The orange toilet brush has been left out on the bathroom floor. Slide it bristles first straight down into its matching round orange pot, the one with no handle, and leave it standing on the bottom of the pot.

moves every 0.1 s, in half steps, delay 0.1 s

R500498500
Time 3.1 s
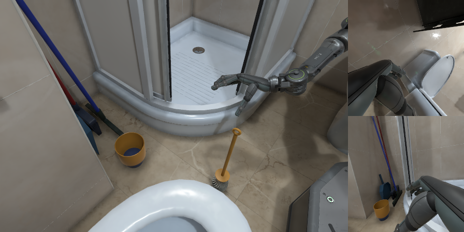C549 R549649403429565471439466572114t518487647i525624648m505625649r485625645l467623622e671599444 L547645183420484559554525580114t518513647i525376648m505376649r485375645l467377622e686672175

R500496500
R500494500
R502490499e502494499 L502500499e501494504
R502486499e503492498 Le502488506
R502482499e503488498 Le502484509
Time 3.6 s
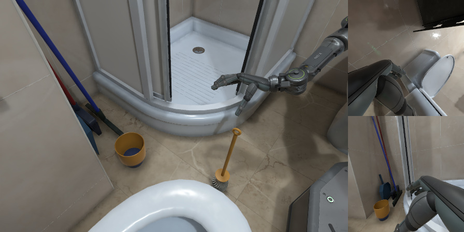C549 R549648403429565471439466572114t518487647i525624648m505625649r485625645l467623622e671598444 L547645183420484559554525580114t518513647i525376648m505376649r485375645l467377622e686671176

R500478500e502482499 Le500482510
R500474500e500476500 Le501480512
R500468500e500472500 Le500476513
R502464499e500468500 Le499472516
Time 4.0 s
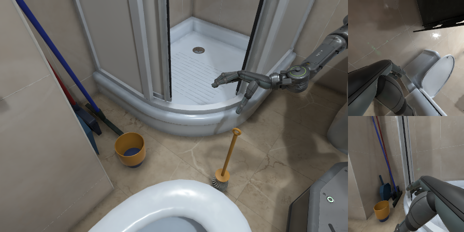C549 R549644403429565471439466572114t518487647i525624648m505625649r485625645l467623622e671594444 L547645183420484558554525580114t518513647i525376648m505376649r485375645l467377622e687667178

R502462499e502464499 Le499468516
R502458499e502462499 Le499466516
R500456500e502460499 Le497462515
R500452500e500456500 Le495460516
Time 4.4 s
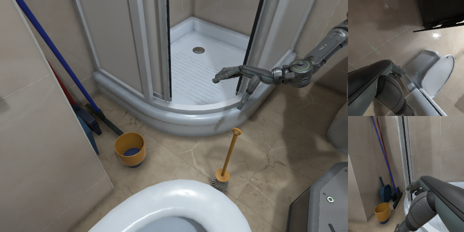C549 R549638403430565471439466572114t518487647i525624648m505625649r485625645l467623622e671587444 L547645183420484558554525580114t518513647i525376648m505376649r485375645l467377622e686662180

R500450500e500454500 Le495458516
R502448499e500450500 Le494456515
R502444499e498446501 Le494456515
R502442499e498442501 L500502500e491456515
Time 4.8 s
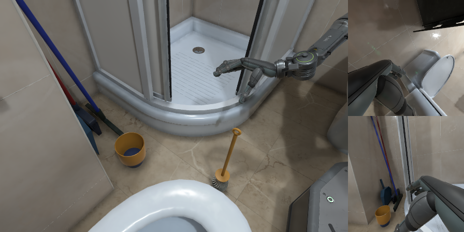C549 R549629403430565471439466572114t518487647i525624648m505625649r485625645l467623622e671578444 L547645183420484558554525580114t518513647i525376648m505376649r485375645l467377622e685654183

R500442500e497440502 Le490454513
R500442500e497440502 Le490454513
R500440500e495438504 Le489454511
R502440499e495438504 Le487454510
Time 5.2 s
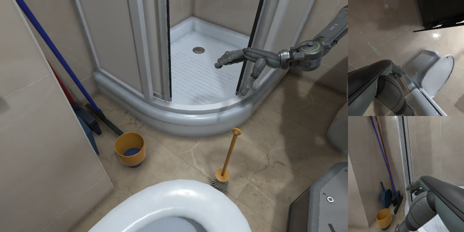C549 R549620404430565471439466572114t518487647i525624648m505625649r485625645l467623622e670567445 L547645183420484558554525580114t518513647i525376648m505376649r485375645l467377622e684646186

R502440499e497440502 Le486454508
R502442499e498442501 Le485454509
R502444499e500446500 Le483454508
R500446497e502450499 Le482454506
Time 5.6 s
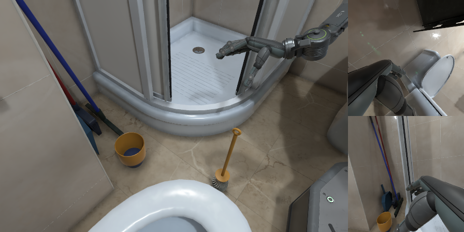C549 R549610404429565471439466572114t518487647i525624648m505625649r485625645l467623622e669557445 L547645183420484558554525580114t518513647i525376648m505376649r485375645l467377622e681638187

R500446497e500450500 Le482454506
R500446497e502454499 Le481454505
R502448499e503454498 Le478454504
R502450499e505458496 Le478454504
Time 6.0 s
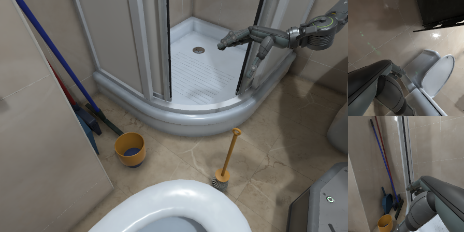C549 R549601403430565471439466572114t518487647i525624648m505625649r485625645l467623622e669548445 L547645183420484558554525580114t518513647i525376648m505376649r485375645l467377622e677630188

R500452500e505460496 L502498499e475454504
R500454500e508464494 Le474454502
R502456499e508468494 Le474456502
R502460499e506470495 Le476462501
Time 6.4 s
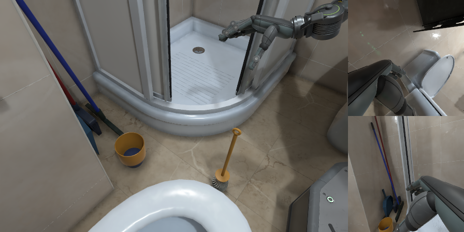C549 R549593403430565471439466572114t518487647i525624648m505625649r485625645l467623622e671542444 L547645183420484558554525580114t518513647i525376648m505376649r485375645l467377622e673622189

R502464499e503470498 Le478468502
R500468500e500470500 Le480472500
R502470499e500472500 Le484476499
R502474499e500476500
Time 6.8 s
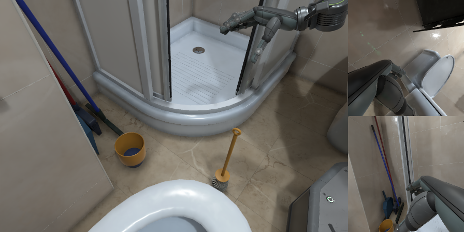C549 R549587403430565471439466572114t518487647i525624648m505625649r485625645l467623622e671537444 L547645183420484558554525580114t518513647i525376648m505376649r485375645l467377622e669617189

R502478499e498482501
R502484499e500486500
R502488499 L500496500
hold
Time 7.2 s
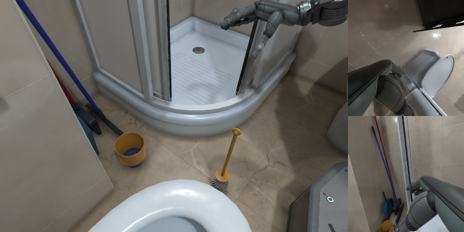C549 R549584403430565471439466572114t518487647i525624648m505625649r485625645l467623622e671534444 L547645183420484559554525580114t518513647i525376648m505376649r485375645l467377622e668615190

hold
hold
R504514489497502500500t500502501i500498501m500498500r500498500l500499501
R508530478496504498500t500505501i500495501m500494500r500495500l500496502
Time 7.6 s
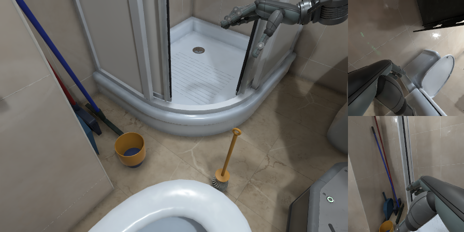C549 R549584403430565471439466572114t518487647i525624648m505625649r485625645l467623622e671535443 L547645183420484559554525580114t518513647i525376648m505376649r485375645l467377622e668615190

R513550467493508498500t500508501i500492501m500491500r500491500l500494503
R515558461492508496500t500510500i500490500m500490500r500490500l500493504
R516566455492508496500t500511500i500490500m500490500r500489500
R516572452489508496500t500511500i500490500m500489500r500489500l501495502
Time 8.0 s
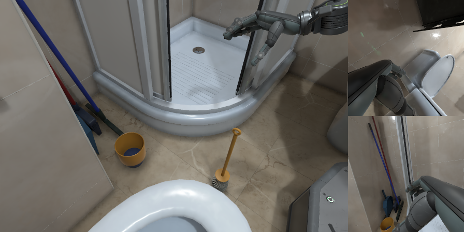C549 R551593398429565471442470576098t518498648i525613650m505614649r485615645l466616626e680560431 L547645183420485559554525580114t518513647i525376648m505376649r485375645l467377622e668615190

R516576449489510496500t500510500i500490500m500489500r500489500l501494502
R518580448489510496500t500511500i500490500m500489500r500489500l500494502
R520582444488512494500t500511500i500490500m500489500r500490500l499493501
R522586443488512494500t500506500i500498500m500498500r500496500l499495500
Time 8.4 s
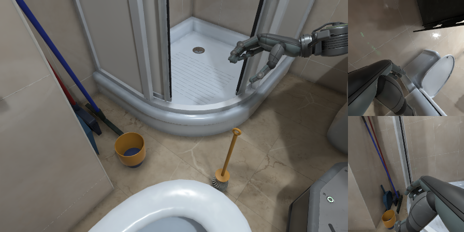C549 R553607390429565472446476581071t518511648i525600650m505600649r485600645l468604631e688584408 L547645183420485558554525580114t518513647i525376648m505376649r485375645l467377622e668615190

R522592440487512493500t500498500m500499500
R522598440487512493500t500499500i500498500m500498500r500498500l499503498
R522602437485512494500t500501500i500499500m500499500l499501499
R524604436485514494500t501518498i500491499m500496499l500497500
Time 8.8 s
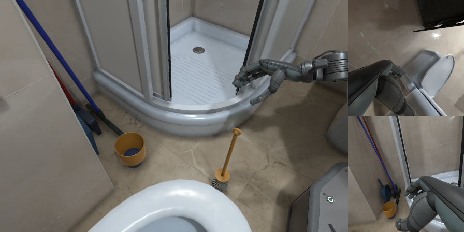C549 R557623379429565472452485586066t518513648i525597650m505597649r485597645l467602630e693599379 L547645183420485559554525580114t518513647i525376648m505376649r485375645l467377622e668615190

R524606433485514494500t500501500i500499500m500498500l500498500
R525604435487514493500t500499500i500499500m500499500l500498500
R522594440487512493500l500499500
R519580450488510494500
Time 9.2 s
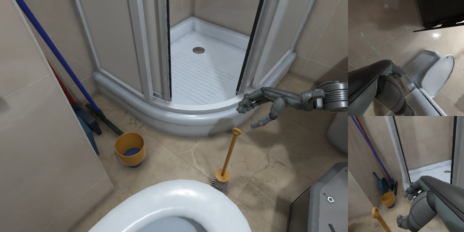C549 R561642368429565473459494591059t518518648i525595649m505595649r485595645l467599630e695605353 L547645183420484558554525580114t518513647i525376648m505376649r485375645l467377622e668615190

R513560462491508495500
R510542474
R505522486496502498500
hold
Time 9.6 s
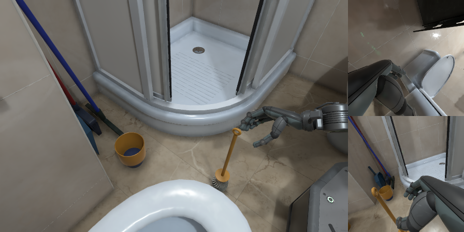C549 R563652361430566473463499593060t518517648i525595649m505595649r485595645l467598630e695605343 L547645183420484559554525580114t518513647i525376648m505376649r485375645l467377622e668615190

R502502499
hold
hold
hold
R488498494t500501500i500499500r500499500
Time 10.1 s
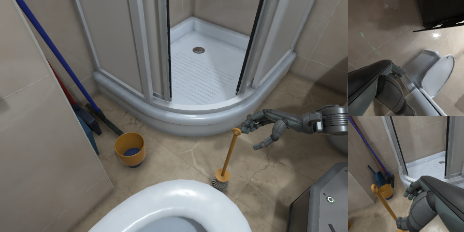C549 R563653361430566472464500593060t518517648i525595649m505595649r485595645l467598630e695605343 L547645183420484559554525580114t518513647i525376648m505376649r485375645l467377622e668615190

R473500488t500504500i500495500m500496500r500496500l500496500
R457500480t500508500i500492500m500493500r500492500l500493500
R452500477t500510500i500490500m500490500r500490500l500490500
R448498475t500511500i500489500m500489500r500489500l500490500
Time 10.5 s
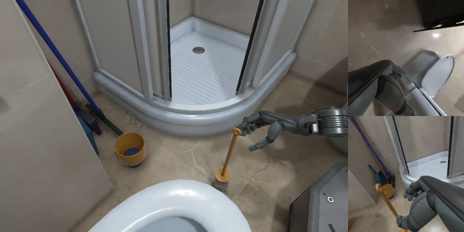C549 R557653358430566472463500593046t518524648i525587649m505588649r485588645l467591630e689608341 L547645183420484559554525580114t518513647i525376648m505376649r485375645l467377622e668615190

R449498476t500510500i500494500m500490500r500495500l500490500
R456498479t500503500i500494500m500495500r500495500l500495500
R467498483t500503500m500497500r500496500l500496500
R480498490i500497499
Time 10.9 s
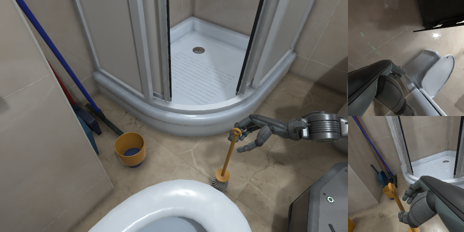C549 R549653354430566472464500593030t518531648i525578650m505579649r485580645l467582630e682611338 L547645183420484559554525580114t518513647i525376648m505376649r485375645l467377622e668615190

Rt500507499i500496499m500498500
Rt500502500i501500500m500499500
Rt500503499i500498500r500497500l500497500
Rt500499500i500500501m500499500r500498500l500498500
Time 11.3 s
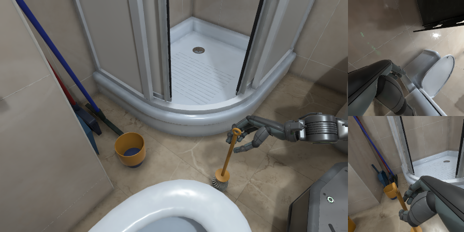C549 R548653354430566472464500593023t518536647i525576649m505577649r485576645l467579630e681611338 L547645183420484559554525580114t518513647i525376648m505376649r485375645l467377622e668615190

Rt500503500i500496500m500495500r500496500l500495500
Ri500495500r500495500l500494500
Ri500494500m500495500r500495500
Rt499503500i500495500m500495500r500495500l500494500
Rt499503500i500495500m500495500r500495500l500494500
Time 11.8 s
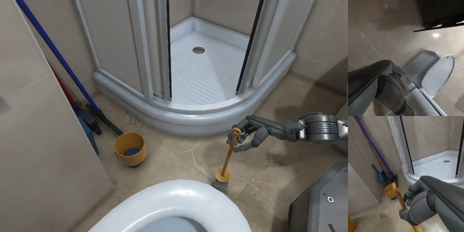C549 R548653354430566472463500593014t518539648i525570649m505571649r485571645l467572630e681611338 L547645183420484559554525580114t518513647i525376648m505376649r485375645l467377622e668615190

Rt500503500i500494500m500495500r500495500l501494500
Rt500504500i500496500m500495500r500495500l501494500
Rt500499500i500500499m500495500r500495500
Rm500495500r500495500
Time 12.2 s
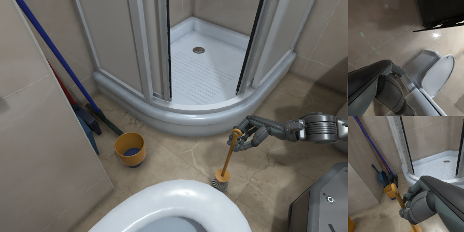C549 R548653354430566472464500593009t518540648i525567650m505566649r485565645l467565630e681611338 L547645183420484559554525580114t518513647i525376648m505376649r485375645l467377622e668615190

Rt500504499i499495499m500500499r500495500l500497500
Rt501511498i499492499m500500499
Rt501513497i499492498
Rt501511497i500492497
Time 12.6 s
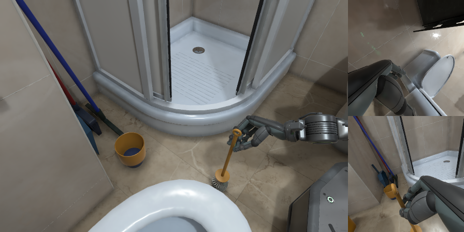C549 R548653354430566472464500593006t518541648i525567650m505564649r485560645l467562630e681611338 L547645183420484559554525580114t518513647i525376648m505376649r485375645l467377622e668615190

Rt501511497i500490497m500498499r500499500l500499500
hold
hold
R500480500502500499500i498489496
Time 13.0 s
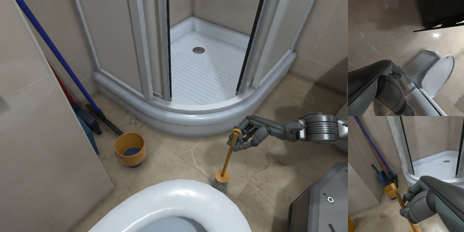C549 R548653354430566472464500593006t518542648i526567651m505564648r485559645l467561630e681611338 L547645183420484559554525580114t518513647i525376648m505376649r485375645l467377622e668615190

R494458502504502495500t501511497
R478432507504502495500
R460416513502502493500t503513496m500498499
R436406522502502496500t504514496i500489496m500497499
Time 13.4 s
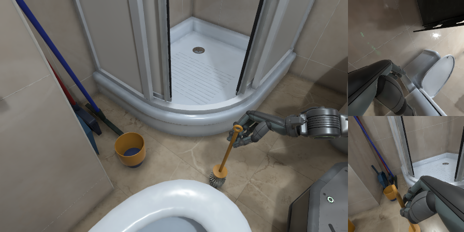C549 R545644355432568474465500594006t516541648i525566650m505564648r485559645l467561630e677613339 L547645183420484559554525580114t518513647i525376648m505376649r485375645l467377622e668615190

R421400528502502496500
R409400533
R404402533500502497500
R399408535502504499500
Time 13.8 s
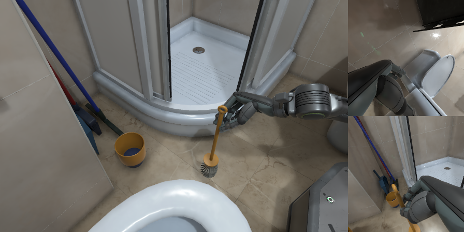C549 R530627360433570475465500594005t517542648i526566650m505564649r485559645l467561630e658616352 L547645183420484559554525580114t518513647i525376648m505376649r485375645l467377622e668615190

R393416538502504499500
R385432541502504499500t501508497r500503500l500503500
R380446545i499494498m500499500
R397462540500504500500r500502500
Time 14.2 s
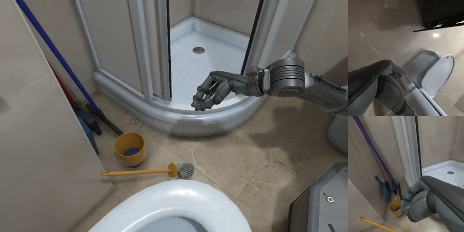C549 R511615367433570477467500595000t518549646i525561649m505561647r485561645l467563630e633614368 L547645183420484559554525580114t518513647i525376648m505376649r485375645l467377622e668615190

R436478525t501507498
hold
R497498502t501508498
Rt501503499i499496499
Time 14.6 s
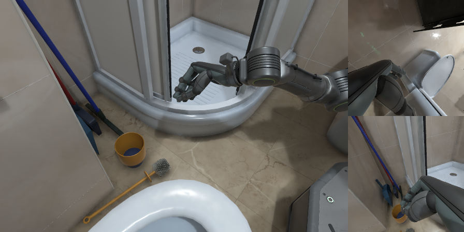C549 R502612370433570478469500595000t518550646i525561649m505561648r485561645l467564630e624611373 L547645183420484559554525580114t518513647i525376648m505376649r485375645l467377622e668615190

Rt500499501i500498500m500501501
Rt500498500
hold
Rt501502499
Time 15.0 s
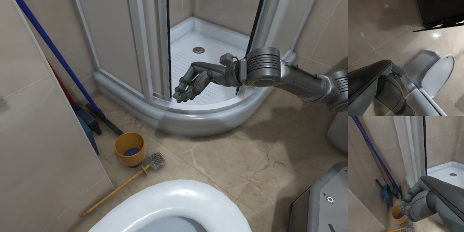C549 R502612370432570478469500595000t517547647i525560649m505561649r485561645l467564630e624612372 L547645183420484559554525580114t518513647i525376648m505376649r485375645l467377622e668615190

Rt501498501i500505501m500502501
Rt500482504i501518504m500515504r501493494l502497498
Rt500468505i503544504m500537505r503481472l508485486
Rt500452501i502548501m502549502r504482448l511478463
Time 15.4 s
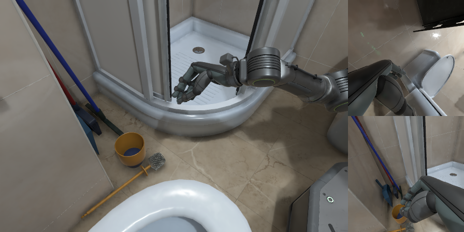C549 R503612370432570478469500595031t518531651i527581654m505578653r487552635l470558626e624612372 L547645183420484559554525580114t518513647i525376648m505376649r485375645l467377622e668615190

Rt501460497i501543495m503545497r501495446l506487450
R500496500t500471495r500505468l500499460
Ri501514496m501514496r499504489l498505479
Ri501507498r500500498l499502493
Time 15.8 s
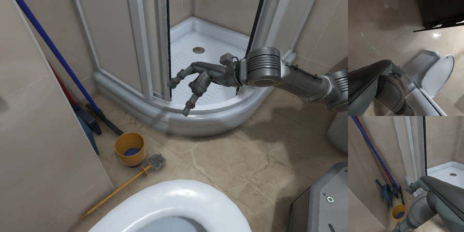C549 R502612370432570478469500595114t518489647i528620650m507622650r488546583l475546575e624612372 L547645183420484559554525580114t518513647i525376648m505376649r485375645l467377622e668615190

Rm500502499r500500498l500501497
Rr500502497l500500498
R502502499
R502504499r500501499
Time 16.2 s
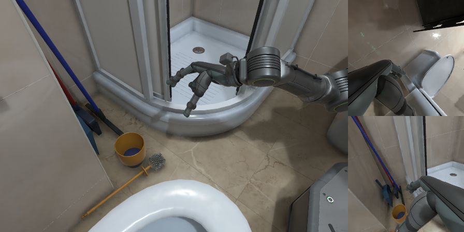C549 R502612370432570478469500595114t517487647i528624648m507625649r488547579l475547572e624612372 L547645183420484559554525580114t518513647i525376648m505376649r485375645l467377622e668615190

R503506500r500501499e498508501 Le506508501
R501508502e497512502
R501510502e497514502
R500512500e498514501 Le512514499
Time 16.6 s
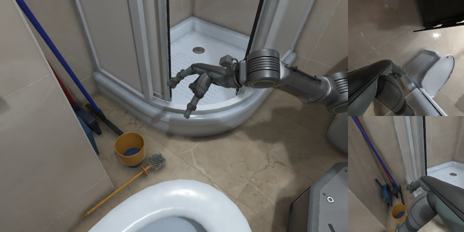C549 R502614370432570478469500595114t517487647i528624648m507625649r488548579l475547571e624613373 L547645183420484559554525580114t518513647i525376648m505376649r485375645l467377622e669616190

R500514500e498516501 Le512516499
R500518500e498520501 Le514518499
R502520499e498522501 Le514520499
R502524499e500524500 L502496499e514522499
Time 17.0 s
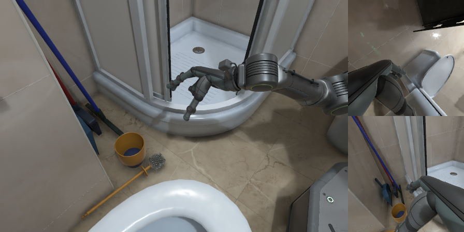C549 R502617370432570478469500595114t517487647i528624648m507625649r488548579l475547571e624617373 L547645183420485559554525580114t518513647i525376648m505376649r485375645l467377622e671619189

R502526499e500526500 Le516524498
R500528500e498528501 L500496500e516526498
R500528500e498530501 Le516528498
R500530500e498532501 Le516530498
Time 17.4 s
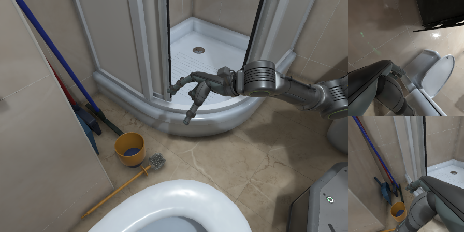C549 R502622370433570478469500595114t517487647i528624648m507625649r488548579l475547571e624621372 L547644183420485559554525580114t518513647i525376648m505376649r485375645l467377622e674624189

R503532500e498534501 Le518530497
R503534500e498536501 Le518532497
R503536500e498538501 Le518534497
R500536500e498538501 Le518536497
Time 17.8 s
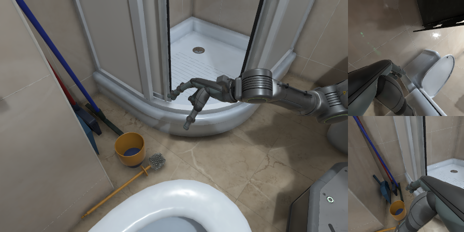C549 R503628370432570478469500595114t517487647i528624648m507625649r488548579l475547571e624628372 L547644183420485559554525580114t518513647i525376648m505376649r485375645l467377622e677629188

R500538500e498540501 Le516536495
R500538500e497540500 Le516536495
R500540500e498542501 Le515538493
R500542500e498544501 Le515538493
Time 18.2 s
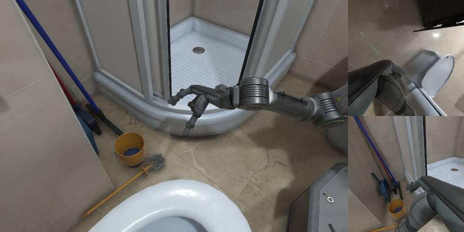C549 R502635370432570478469500595114t517487647i528624648m507625649r488548579l475547571e624635372 L547645183420485559554525580114t518513647i525376648m505376649r485375645l467377622e680635188

R502542499e498544501 Le515540493
R502542499e500544500 Le514540492
R502544499e500544500 Le514540492
R500544500e500546500 Le511540491
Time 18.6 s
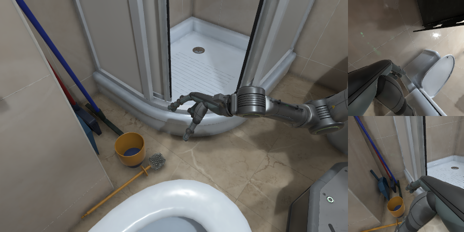C549 R502643370432570478469500595114t517487647i528624648m507625649r488548579l475547571e624643372 L547644183420485559554525580114t518513647i525376648m505376649r485375645l467377622e683642186

R501544502e498546501 Le511540491
R501544502e498546501 Le510540490
R500544500e498546501 Le510540490
R500544500e498544501 Le509540488
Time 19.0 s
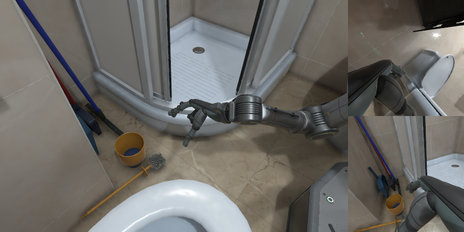C549 R502651370432570478469500595114t517487647i528624648m507625649r488548579l475547571e624651373 L547644183420485559554525580114t518513647i525376648m505376649r485375645l467377622e685649184

R502542499e498544501 Le507540489
R502542499e498544501 Le506538488
R502540499e500542500 Le506538488
R500540500e498542501 Le505538486
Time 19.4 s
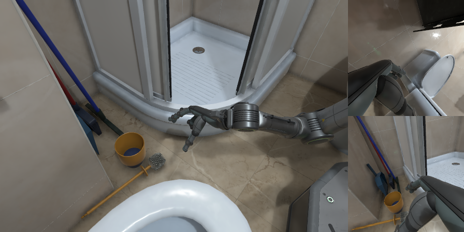C549 R503659370433570478469500595114t517487647i528624648m507625649r488548579l475547571e624658372 L547644183420485559554525580114t518513647i525376648m505376649r485375645l467377622e686656182

R500538500e498540501 Le503536488
R500538500e498540501 Le502536486
R500536500e500538500 Le502534486
R501536502e500536500 Le500532487
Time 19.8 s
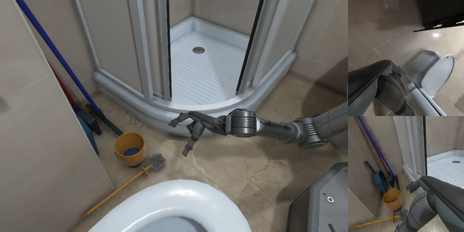C549 R502666370432570478469500595114t517487647i528624648m507625649r488548579l475547571e623665372 L547644183420485559554525580114t518513647i525376648m505376649r485375645l467377622e686662180

R500534500e500536500 Le500532487
R500532500e500534500 Le500530487
R502530499e500532500 Le500528487
R502528499e500530500 Le499526488
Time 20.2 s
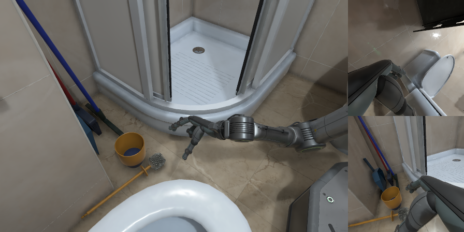C549 R502672370432570478469500595114t517487647i528624648m507625649r488548579l475547571e623671372 L547644183420485559554525580114t518513647i525376648m505376649r485375645l467377622e687667177

R503526500e500528500 Le499524488
R500526500e498526501 L500500500e499522488
R500522500e498524501 Le498520491
R500520500e498520501 Le498518491
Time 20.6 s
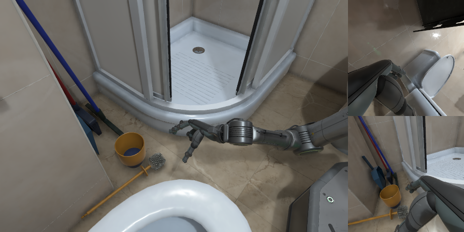C549 R503677370433570478469500595114t517487647i528624648m507625649r488548579l475547571e624676372 L547645183420485559554525580114t518513647i525376648m505376649r485375645l467377622e686671175

R500516500e498518501 Le498516491
R500514500e498516501
R500512500e500514500
R500510500e500512500
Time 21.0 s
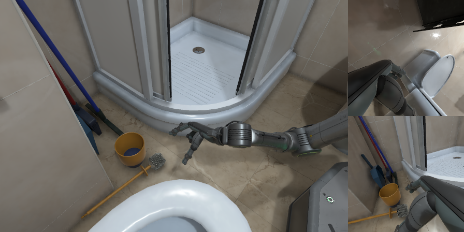C549 R502679370432570478469500595114t517487647i528624648m507625649r488548579l475547571e623679372 L547645183420485559554525580114t518513647i525376648m505376649r485375645l467377622e686674174

R501508502e500508500
R501506502
hold
hold
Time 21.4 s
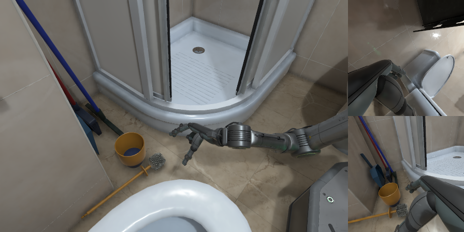C549 R502681370432570478469500595114t517487647i528624648m507625649r488548579l475547571e624680373 L547645183420484559554525580114t518513647i525376648m505376649r485375645l467377622e686675173

hold
R484506492506498498500t500507501i500498500m500497500
R467514483509494495500t500510501i500494500m500493500
R445522472515492493500t500512501i500492501m500490501
R434526467519490493500t500511500i500491500m500489500
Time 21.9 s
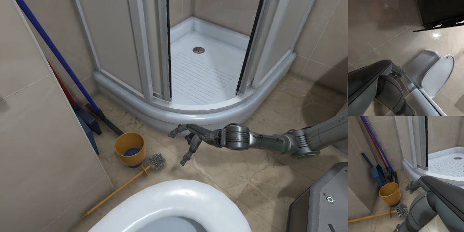C549 R499682369434572479467497594107t518495648i528619649m507620649r488548579l475547571e620680369 L547645183420484559554525580114t518513647i525376648m505376649r485375645l467377622e686675173

R426528463524490492500t500511500i500490500m500489500
R425530465524490492500t500511500i500489500m500489500
R425532465524490492500t500511500i500490500m500489500
R426534466524488492500t500511500i500489500m500489500
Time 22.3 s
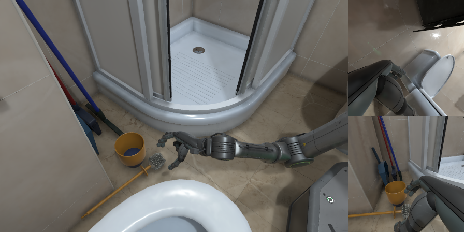C549 R487688363439578485461487591080t518509648i528607649m507606649r488548579l475547571e609679359 L547645183420484559554525580114t518513647i525376648m505376649r485375645l467377622e686675173

R427536468525488493500t500511500i500489500m500489500
R430536468525488493500t500510500i500489500m500489500
R435536472522490493500t500509500i500489500m500489500
R441534472521490494500t500502500i500494500m500495500
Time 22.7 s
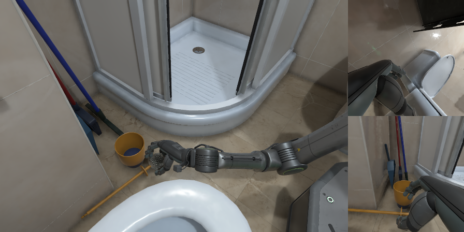C549 R474695358444583492453476585053t518522648i528593649m507592649r488548579l475547571e599676352 L547645183420484558554525580114t518513647i525376648m505376649r485375645l467377622e686675173

R444534477519492493500t500502500i500495500m500495500
R447536478518492494500t500498500i500499500m501500500
R446536479518492494500t500503500i500498500m500498500r500500499l500500499
R448538479519490495500t500501500r499500500
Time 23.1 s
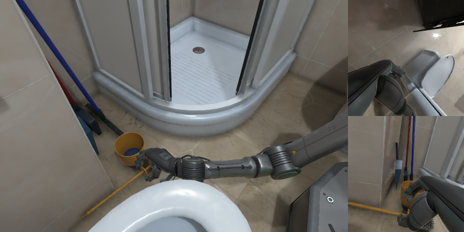C549 R464701354448585499447469579045t518523648i528587649m508587649r488548579l475547571e590673347 L547645183420484558554525580114t518513647i525376648m505376649r485375645l467377622e686675173

R450538481521490494500m500499500
R451538482521490494500t501506499i500496499m500497499r500500499l500500499
R455534484516492495500t500501500i500499500m500499500r500500501l501500500
R465528487512494496500t500504500i500499500m500498500r501500500
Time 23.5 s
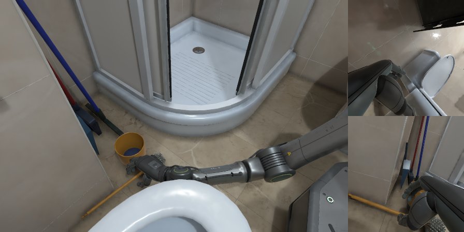C549 R456708351451587507441462571039t518527648i528584649m508584649r488548578l474547570e581667343 L547645183420484558554525580114t518513647i525376648m505376649r485375645l467377622e686675173

R479516493t500499501m500501501r500500501
R492506496504498499500t500499500
Rm500501500
R500498500
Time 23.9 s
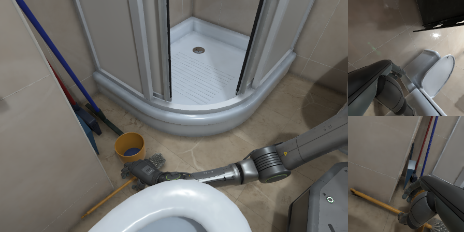C549 R452711350452587510439460568039t518527648i528584649m508585649r488548579l475547571e578665342 L547645183420484559554525580114t518513647i525376648m505376649r485375645l467377622e686675173

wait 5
R501496502
hold
hold
R500498500
hold
R497506502t500504500i500497500m500497500
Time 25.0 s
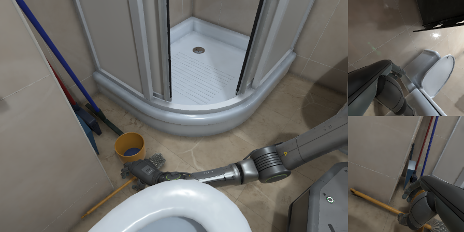C549 R452711350452587510439459568040t518527648i528584649m508585649r488548579l475547571e578665342 L547645183420484559554525580114t518513647i525376648m505376649r485375645l467377622e686675173

R491518505t500505500i500496500m500495500
R486532508500502500500t500505500i500496500
R482542509t500501500i500499500m500499500
R480546510t500505499i500498500m500498499r500500499l500500499
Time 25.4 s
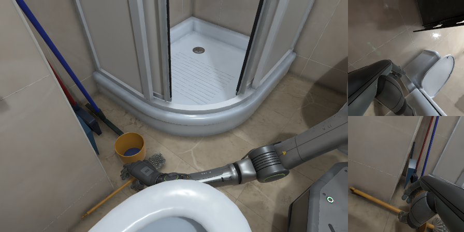C549 R450715351453587510440459569031t518531648i528580649m507580649r488548579l475547571e576664342 L547645183420484559554525580114t518513647i525376648m505376649r485375645l467377622e686675173

R479548509t500501500m500498500r499500500l500499500
R482544509t500503500m500498500r500500499l500500499
R483536508t500499500m500500501r500500501l500500501
R489524506t500502500i500499500m500499500r501500500
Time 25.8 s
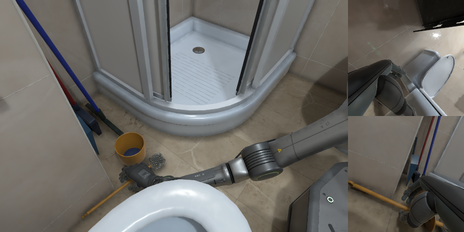C549 R446724352452587510440459569027t518534648i528579649m507579649r488548578l475547570e566656340 L547645183420484558554525580114t518513647i525376648m505376649r485375645l467377622e686675173

R495512504t500499500m500500501r500500501
Rm500500499
Rm500501500
Rt500503500i500497500m500496499
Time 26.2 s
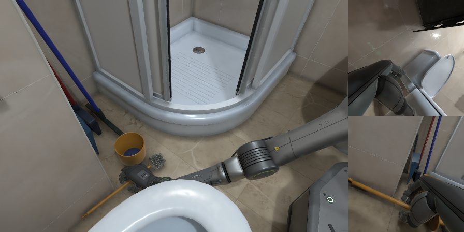C549 R446726353452587510440459569027t518533648i528578649m507579649r488548579l474547571e564653339 L547645183420484559554525580114t518513647i525376648m505376649r485375645l467377622e686675173

Rt500504500i500496500m500496500
Ri500496500m500495500
Rt500504500i500496500m500496500
Ri500496500m500496500
Rt500503500i500496500m500496500
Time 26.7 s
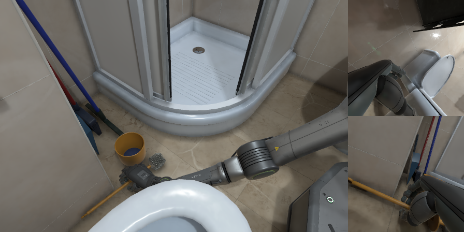C549 R446726353453587510440459569017t518538648i528573649m507573649r488548579l474547571e564653339 L547645183420484559554525580114t518513647i525376648m505376649r485375645l467377622e686675173

Rt499503500i500495500m500496500
Rt499504500i500495500m500496500
Ri500495500m500495500
Rt500501500i500499500m500499500
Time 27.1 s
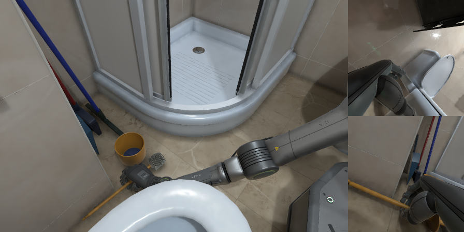C549 R446726353453587510440459569010t518540648i528568650m508569649r488548579l474547571e564653339 L547645183420484559554525580114t518513647i525376648m505376649r485375645l467377622e686675173

Rt501506498i499498499m500498499r500500498l500500499
Rt501512496i499496498m500497497r500500496l501500497
Rt501514495i499494497m499495497
Rr500500496l501501497
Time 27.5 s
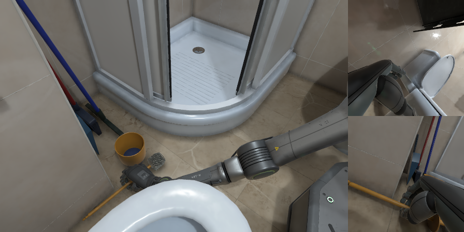C549 R446726353453587510440459569009t518542648i528568649m508568649r488548576l475547569e564653339 L547645183420484559554525580114t518513647i525376648m505376649r485375645l467377622e686675173

Ri498492498m499493498r500500497l501501497
Rr500500497l501501497
Rr500500497l500500497
Rm500494497r500501497l500500497
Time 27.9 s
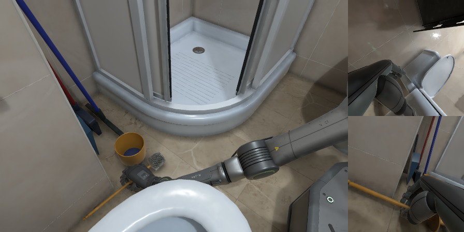C549 R446726353452587510440459569008t518542647i528567649m507567649r488548573l475548566e564653339 L547645183420484559554525580114t518513647i525376648m505376649r485375645l467377622e686675173

hold
Rt502513496i499494497r500501497l500501497
R504490499498500501500
R509476498496500505500
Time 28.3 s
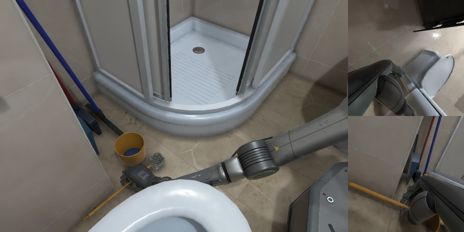C549 R446726353452587510440459569008t518541647i528567649m507567649r489549569l474548562e564653339 L547645183420484559554525580114t518513647i525376648m505376649r485375645l467377622e686675173

R516462498496500508500i499494498r499501498l500501499
R524450499493498511500
R530438500491496515500
R538430503489496516500r500502499
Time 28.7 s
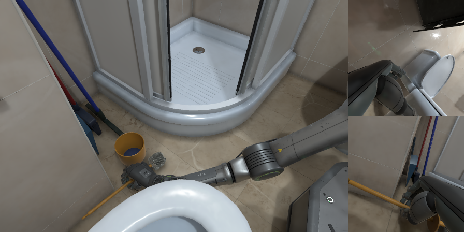C549 R448720352449585507441459570008t518541647i528567649m507567649r488549567l474549561e575663343 L547645183420484559554525580114t518513647i525376648m505376649r485375645l467377622e686675173

R543422507487496520500
R548420513485498519500
R553420522482498519500
R555424528479500519500
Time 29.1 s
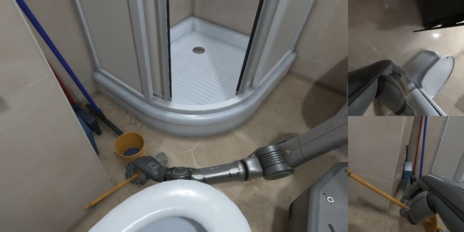C549 R455707353440580500445458572008t518541647i528567649m507567649r488551566l474549561e589672348 L547645183420484559554525580114t518513647i525376648m505376649r485375645l467377622e686675173

R555428538479502519500
R554432547478506517500
R551436556477510516500
R551442562475512514500t500513496
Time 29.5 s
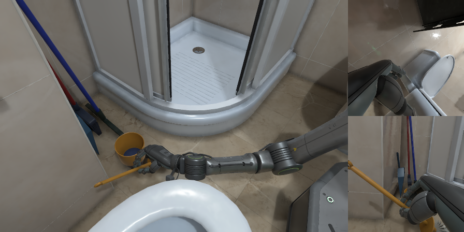C549 R465694359432572491450462578008t518541647i528567649m507567649r488551566l474549561e600676357 L547645183420484559554525580114t518513647i525376648m505376649r485375645l467377622e686675173

R551450566474514512500
R554456570473514511500
R555464571470514510500
R555472574470514510500
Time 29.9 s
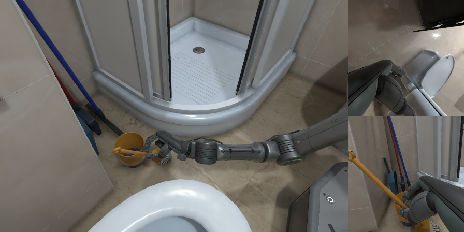C549 R473685371425565486459472587008t518541647i528568649m507567649r488551566l474549561e608677368 L547645183420484559554525580114t518513647i525376648m505376649r485375645l467377622e686675173

R556480576471514508500
R556488576471512508500
R556494576471510505500
R551500569471510505500
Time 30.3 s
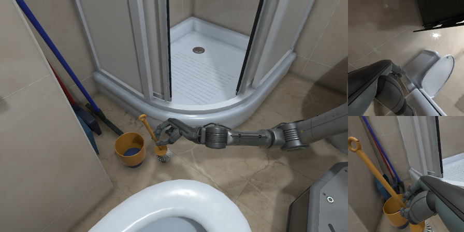C549 R483682383421558481468487594007t517542647i528568649m507566648r488551566l474549561e618675383 L547645183420484559554525580114t518513647i525376648m505376649r485375645l467377622e686675173

R543502555477508503500
R531504540484506502500t501507498i499496498m500498499
R517500522491502502500t500501500i500499500m500499500
Rt500499500i500501500m500501500
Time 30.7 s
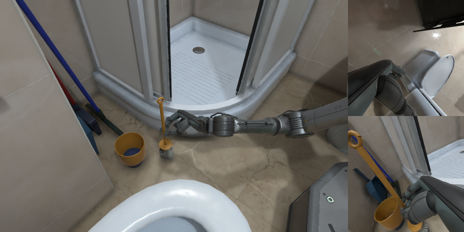C549 R490683392419554477472499596007t517542647i528568649m507566648r488551566l474549561e624672392 L547645183420484559554525580114t518513647i525376648m505376649r485375645l467377622e686675173

hold
Rt501499500i500501500m500501500
Ri500501500m500502500
Rt501496500i500504500m500504500
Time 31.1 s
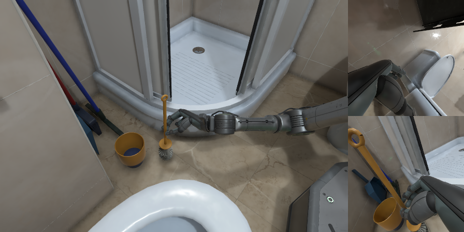C549 R490682393419553476472500596010t517540647i528570649m507567648r488551566l474549561e624672392 L547645183420484559554525580114t518513647i525376648m505376649r485375645l467377622e686675173

Rt500492500i500509500m500510500r500499502l500499502
Rt500489500i500511500m500513501r500498508l501498506
Rt501488500i500512500m500514501r500498505l500498505
Rr500499503l501497504
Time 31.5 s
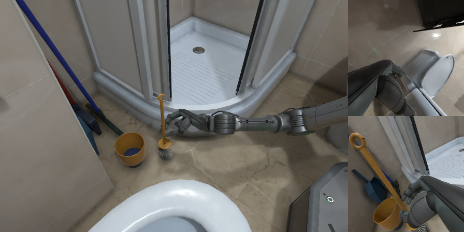C549 R490682393419553476472500596033t517530648i528581649m507581649r488549572l474547566e624672392 L547645183420484559554525580114t518513647i525376648m505376649r485375645l467377622e686675173

Rt501496500r500498504l501498503
Rl501499503
hold
R507496502t500498501i500502500m500502500r500500502l500500502
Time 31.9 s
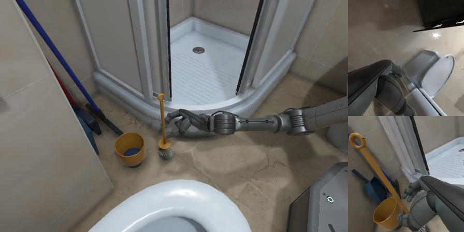C549 R490683393419553476472500596042t518526648i528585649m507585649r488547576l475546569e624672392 L547645183420484559554525580114t518513647i525376648m505376649r485375645l467377622e686675173

R522488506t500495501i500506500m500506500r500501502l500501502
R541476511t500493500i500508500m500508500
R559458518t500494500
R566436520500500497500r500500501
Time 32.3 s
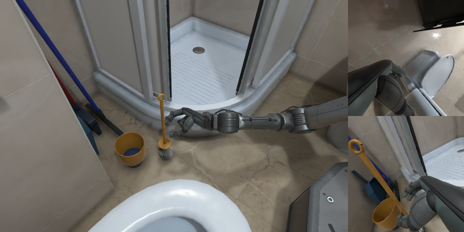C549 R495680394419553476472500596054t518520648i528592649m507592649r488548578l474546571e627671394 L547645183420484559554525580114t518513647i525376648m505376649r485375645l467377622e686675173

R560412519501500494500
R545396513502500493500
R529394508504498492500
R518406504504498492500
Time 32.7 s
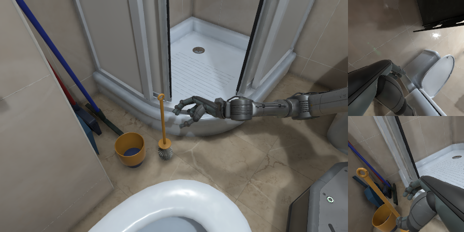C549 R505664397420556477473500596058t518518648i528593649m507594649r488548579l474547571e632662410 L547644183420484559554525580114t518513647i525376648m505376649r485375645l467377622e686675173

R510426503
R506448501501500494500
R503472500500500497500
hold
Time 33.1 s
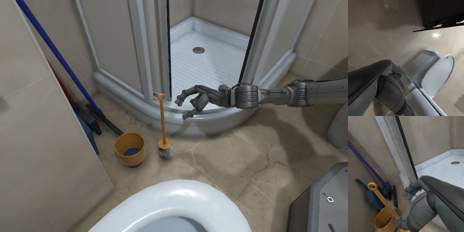C549 R506654398423559478472500596058t518518648i528593649m507594649r488548579l474547571e628654417 L547645183420484559554525580114t518513647i525376648m505376649r485375645l467377622e686675173

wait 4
R499496498
hold
hold
hold
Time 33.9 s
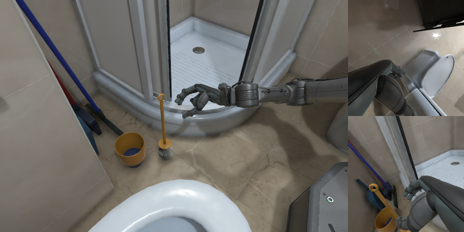C549 R506654398423559478472500596058t518518648i528593649m507594649r488548579l474547571e627654417 L547645183420484559554525580114t518513647i525376648m505376649r485375645l467377622e686675173

R486498495t500503500i500499500m500499500
R468498492t500506500i500495500m500495500
R451498485t500509500i500492500m500492500
R442498484t500511500i500490500m500490500
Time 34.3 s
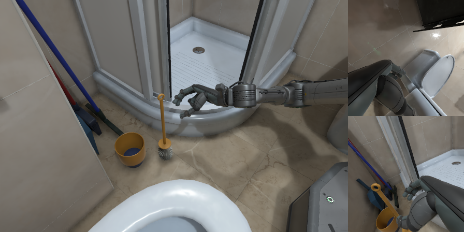C549 R502654396423559477472500596048t518523648i528589649m507589649r488548579l474547571e623656414 L547645183420484559554525580114t518513647i525376648m505376649r485375645l467377622e686675173

R439498484t500511500i500489500m500489500
R441498485t500502500i500498500m500499500
R449498486500500503500t500506498i499496499m500496499r500500498l501500498
R460498488t500501500i500497500m500498500r499500500l501500500
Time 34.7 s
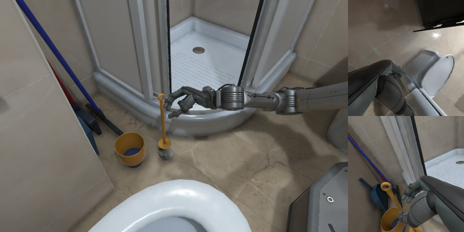C549 R491654394423559477472500596033t518531648i528581649m507582649r488548578l474547571e613659407 L547645183420485559554525580114t518513647i525376648m505376649r485375645l467377622e686675173

R477498493t500502500i500498500m500498500r499500500
R489496496500500500500t500505499i500497499m500498499r500501499l500500499
Rt500501500i500499500m500498500r500500501l500500501
Rt500502500i500498500r501500500l501500500
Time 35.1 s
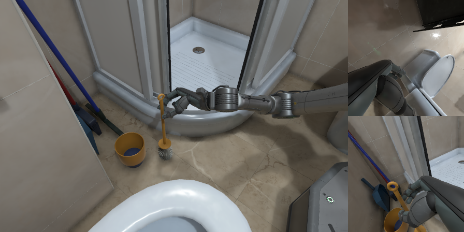C549 R488654393422559477472500596024t518536647i528577648m507578648r488548578l475547570e610660405 L547645183420484559554525580114t518513647i525376648m505376649r485375645l467377622e686675173

Rt500498501i500501501m500501501r500500501l500500501
R500498500t500502500i500498500m500498500
Rt500504500i500496500m500495500
Ri500495500
Rt500504500i500495500m500495500
Rt500503500i500495500m500495500
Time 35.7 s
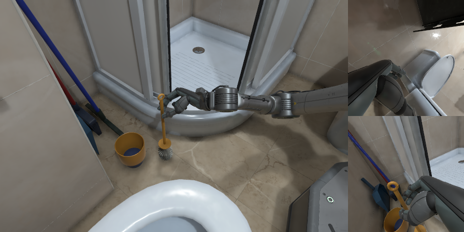C549 R488654393422559477472500596017t518539648i528573649m507573649r488548579l474547571e610660405 L547645183420484559554525580114t518513647i525376648m505376649r485375645l467377622e686675173

Rt500503500i500495500m500495500
Rt500503500i500495500m500495500
Rt500504500i500495500m500495500
Rt499500500i500499500m500499500
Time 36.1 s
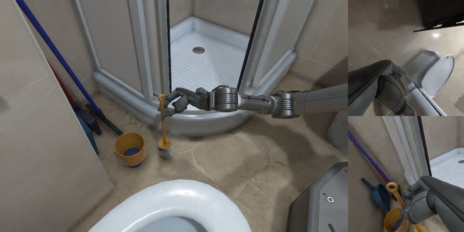C549 R488654393422559477472500596009t518541648i528568650m507568649r488548579l474547571e610660405 L547645183420484559554525580114t518513647i525376648m505376649r485375645l467377622e686675173

Rt500505498i499497498m500498498r500500499l501500499
Rt501511496i499495497m500497497r500500496l501500497
Rt501514495i499494497m500495497
Rt501513496i499494498r500500496l501501497
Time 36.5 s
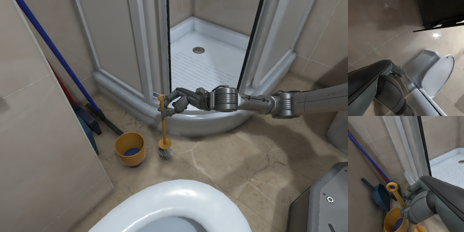C549 R488654393422559477472500596007t518542647i529567649m507567648r488548576l475547568e610660405 L547645183420484559554525580114t518513647i525376648m505376649r485375645l467377622e686675173

Rr500500497l501501497
Rr500500497l501501497
Rr500501497l500500497
Rr500501497l500500497
hold
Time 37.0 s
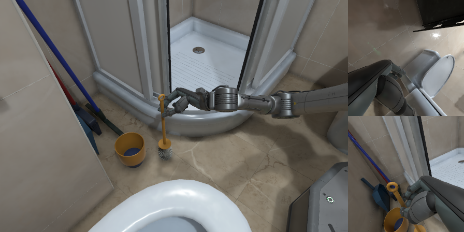C549 R488654393422559477472500596007t518543647i529567649m508567648r488548571l475548564e610660405 L547645183420484559554525580114t518513647i525376648m505376649r485375645l467377622e686675173

R500494500r500501497l500501497
R500478500502500499500
R500454500502500496500
R497426500502500493500t502512497r499501498l500501499
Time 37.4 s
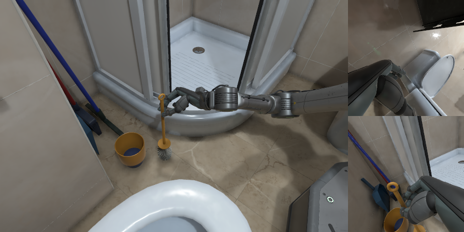C549 R488651393423560477472500596007t518543647i529567649m508567648r489549568l474549561e609659406 L547645183420484559554525580114t518513647i525376648m505376649r485375645l467377622e686675173

R494402499502500493500
R490384497502502493500
R486370498i498493498r500502499
R479364496502502496500
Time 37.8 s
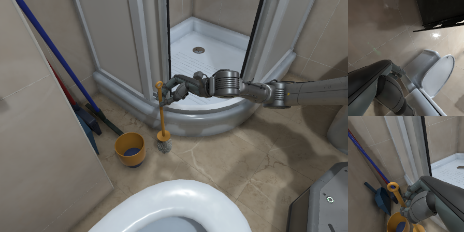C549 R487633393425563479473500596007t518543648i529567649m508567648r488550567l474549560e597648411 L547645183420484559554525580114t518513647i525376648m505376649r485375645l467377622e686675173

R468368497502502496500
R438392492
R407424488502504499500
R383460487500504500500
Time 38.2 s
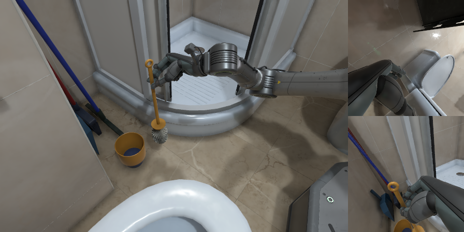C549 R477614392426564480474500597007t518543648i528568649m508567648r488551566l474549560e580635410 L547645183420484558554525580114t518513647i525376648m505376649r485375645l467377622e686675173

R377480484
R385494485501504502500
R401496486
R424498490501504502500
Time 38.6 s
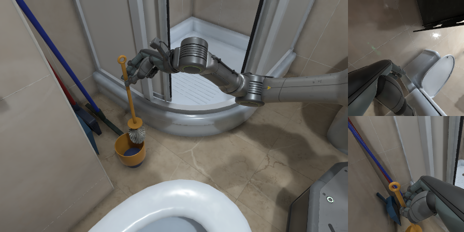C549 R457612390426565481476500597006t518543648i528567649m507567648r488551566l474549560e565633395 L547645183420484559554525580114t518513647i525376648m505376649r485375645l467377622e686675173

R447498493
R470500498
hold
R497500500
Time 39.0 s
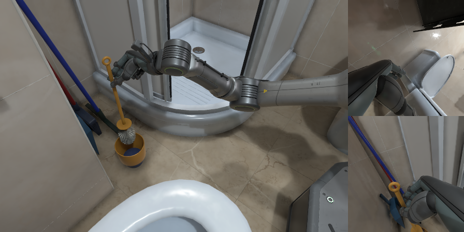C549 R450612389426565482477500597006t518543648i528567649m507566648r488551566l474549560e561631390 L547645183420484559554525580114t518513647i525376648m505376649r485375645l467377622e686675173

hold
hold
R501516502
R501536502
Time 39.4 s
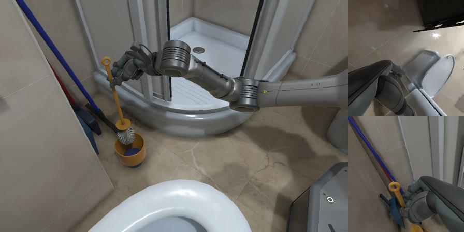C549 R449613389425564482477500597006t518543648i528567649m507566648r488551566l474549560e561632390 L547645183420484559554525580114t518513647i525376648m505376649r485375645l467377622e686675173

R501564502
R500580500
R502596499
R501602502
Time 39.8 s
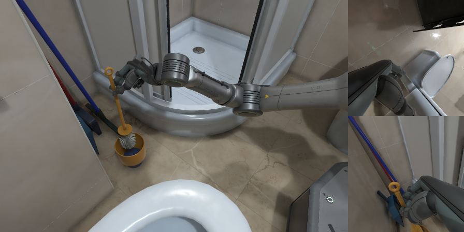C549 R449626389425564482477500597006t518543648i528567649m507566648r488551566l474549560e566639389 L547645183420484559554525580114t518513647i525376648m505376649r485375645l467377622e686675173

R501606502t502512496m500497499
R501600502
R503588500
R503572500
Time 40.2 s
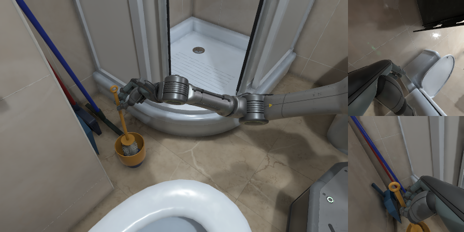C549 R449644389426564482477500597006t518543648i528568649m508567648r488551566l474549560e572648386 L547645183420485559554525580114t518513647i525376648m505376649r485375645l467377622e686675173

R503550500
R500534500
R500520500
R500514500
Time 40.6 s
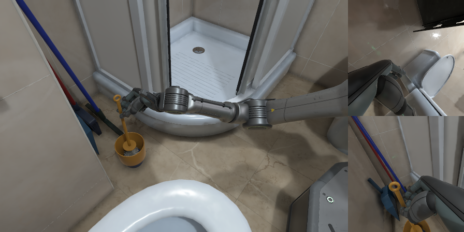C549 R449652389425564482477500597006t518543648i528568649m508567648r488551566l474549560e574651384 L547645183420484559554525580114t518513647i525376648m505376649r485375645l467377622e686675173

R502508499
hold
hold
R501500502
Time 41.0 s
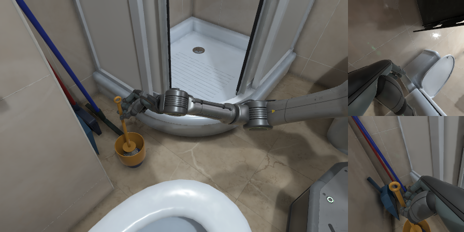C549 R449653389425564482477500597006t518543648i528568649m508567648r488551566l474549560e575652384 L547645183420484559554525580114t518513647i525376648m505376649r485375645l467377622e686675173

hold
Rt501509497i499494498m500498499
Rt500503499i500498499m500499500
Rt500499500i500501500m500501500
R500500500
Rt500499500i499501500m500501500
Ri500501500m500502500
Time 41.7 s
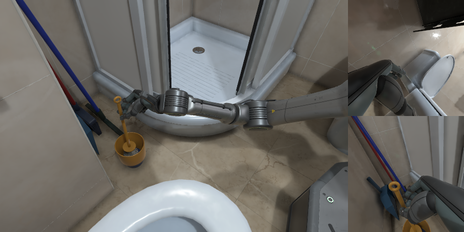C549 R450653389425564482477500597009t518542648i529569650m508568648r488551566l474549560e575652384 L547645183420484559554525580114t518513647i525376648m505376649r485375645l467377622e686675173

Rt500497500i500503500m500503500
Rt500493500i500507500m500507500r500498503l501498502
Rt500492500i500508500m500508501r500499504l500499504
Rt500495500m500507501r500498508l501497505
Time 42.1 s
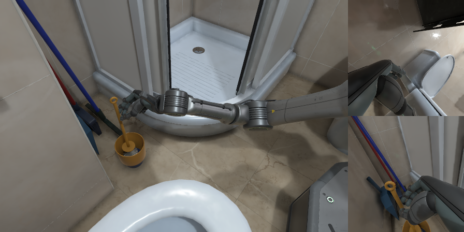C549 R449653389425564482477500597015t518539648i528573650m508571648r488551567l474549561e575652384 L547645183420484559554525580114t518513647i525376648m505376649r485375645l467377622e686675173

Rr500498507l501499506
Rr500500504l500500504
R506496501t500499500m500501500r500500502l500500504
R521492504t500496500i500504500m500504500r500500502
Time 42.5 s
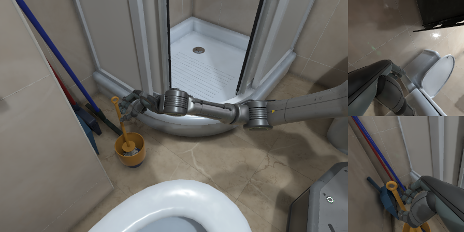C549 R449653389425564482477500597027t518534648i528578650m508578649r488549575l474547568e575652384 L547645183420484559554525580114t518513647i525376648m505376649r485375645l467377622e686675173

R544486511t500492501i500507500m500508500
R575478518t500490500i500510500m500510500r500500502l501500501
R596472522t500489500i500511500m500511500r500499502
R605470525t500491500i500508500m500508500
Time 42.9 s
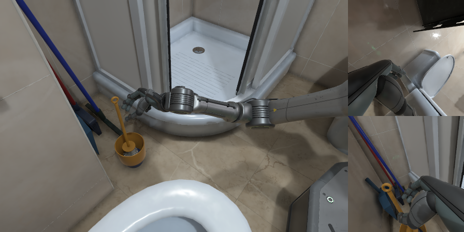C549 R458651391425564483477500597044t518525648i528587650m508587649r488549577l475547570e582654390 L547645183420484559554525580114t518513647i525376648m505376649r485375645l467377622e686675173

R602472525
R584476521
R564482514
R535488506
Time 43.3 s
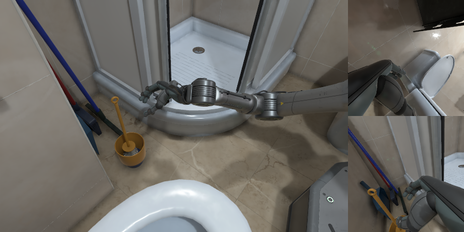C549 R474646395425564483477500597057t518518648i528593650m508593649r488548579l475547570e593654401 L547644183420484559554525580114t518513647i525376648m505376649r485375645l467377622e686675173

R517494502
hold
hold
hold
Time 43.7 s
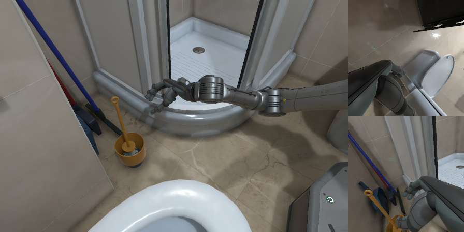C549 R477646396425564483477500597058t518518648i528593650m508593649r488548579l475547570e595654403 L547645183420484559554525580114t518513647i525376648m505376649r485375645l467377622e686675173

hold
hold
hold
hold
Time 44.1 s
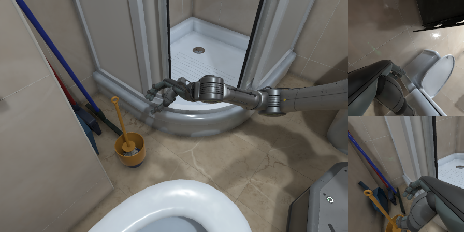C549 R477646396425564482477500597058t518518648i528593650m508593649r488548579l475547570e595654403 L547645183420484559554525580114t518513647i525376648m505376649r485375645l467377622e686675173

hold
hold
hold
hold
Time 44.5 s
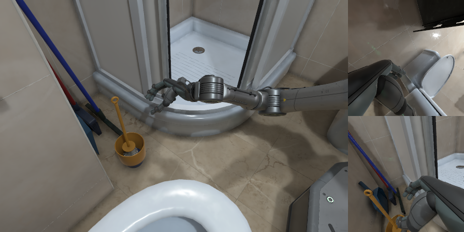C549 R477646396425564482477500597058t518518648i528593650m508593649r488548579l475547570e595654403 L547645183420484559554525580114t518513647i525376648m505376649r485375645l467377622e686675173

done
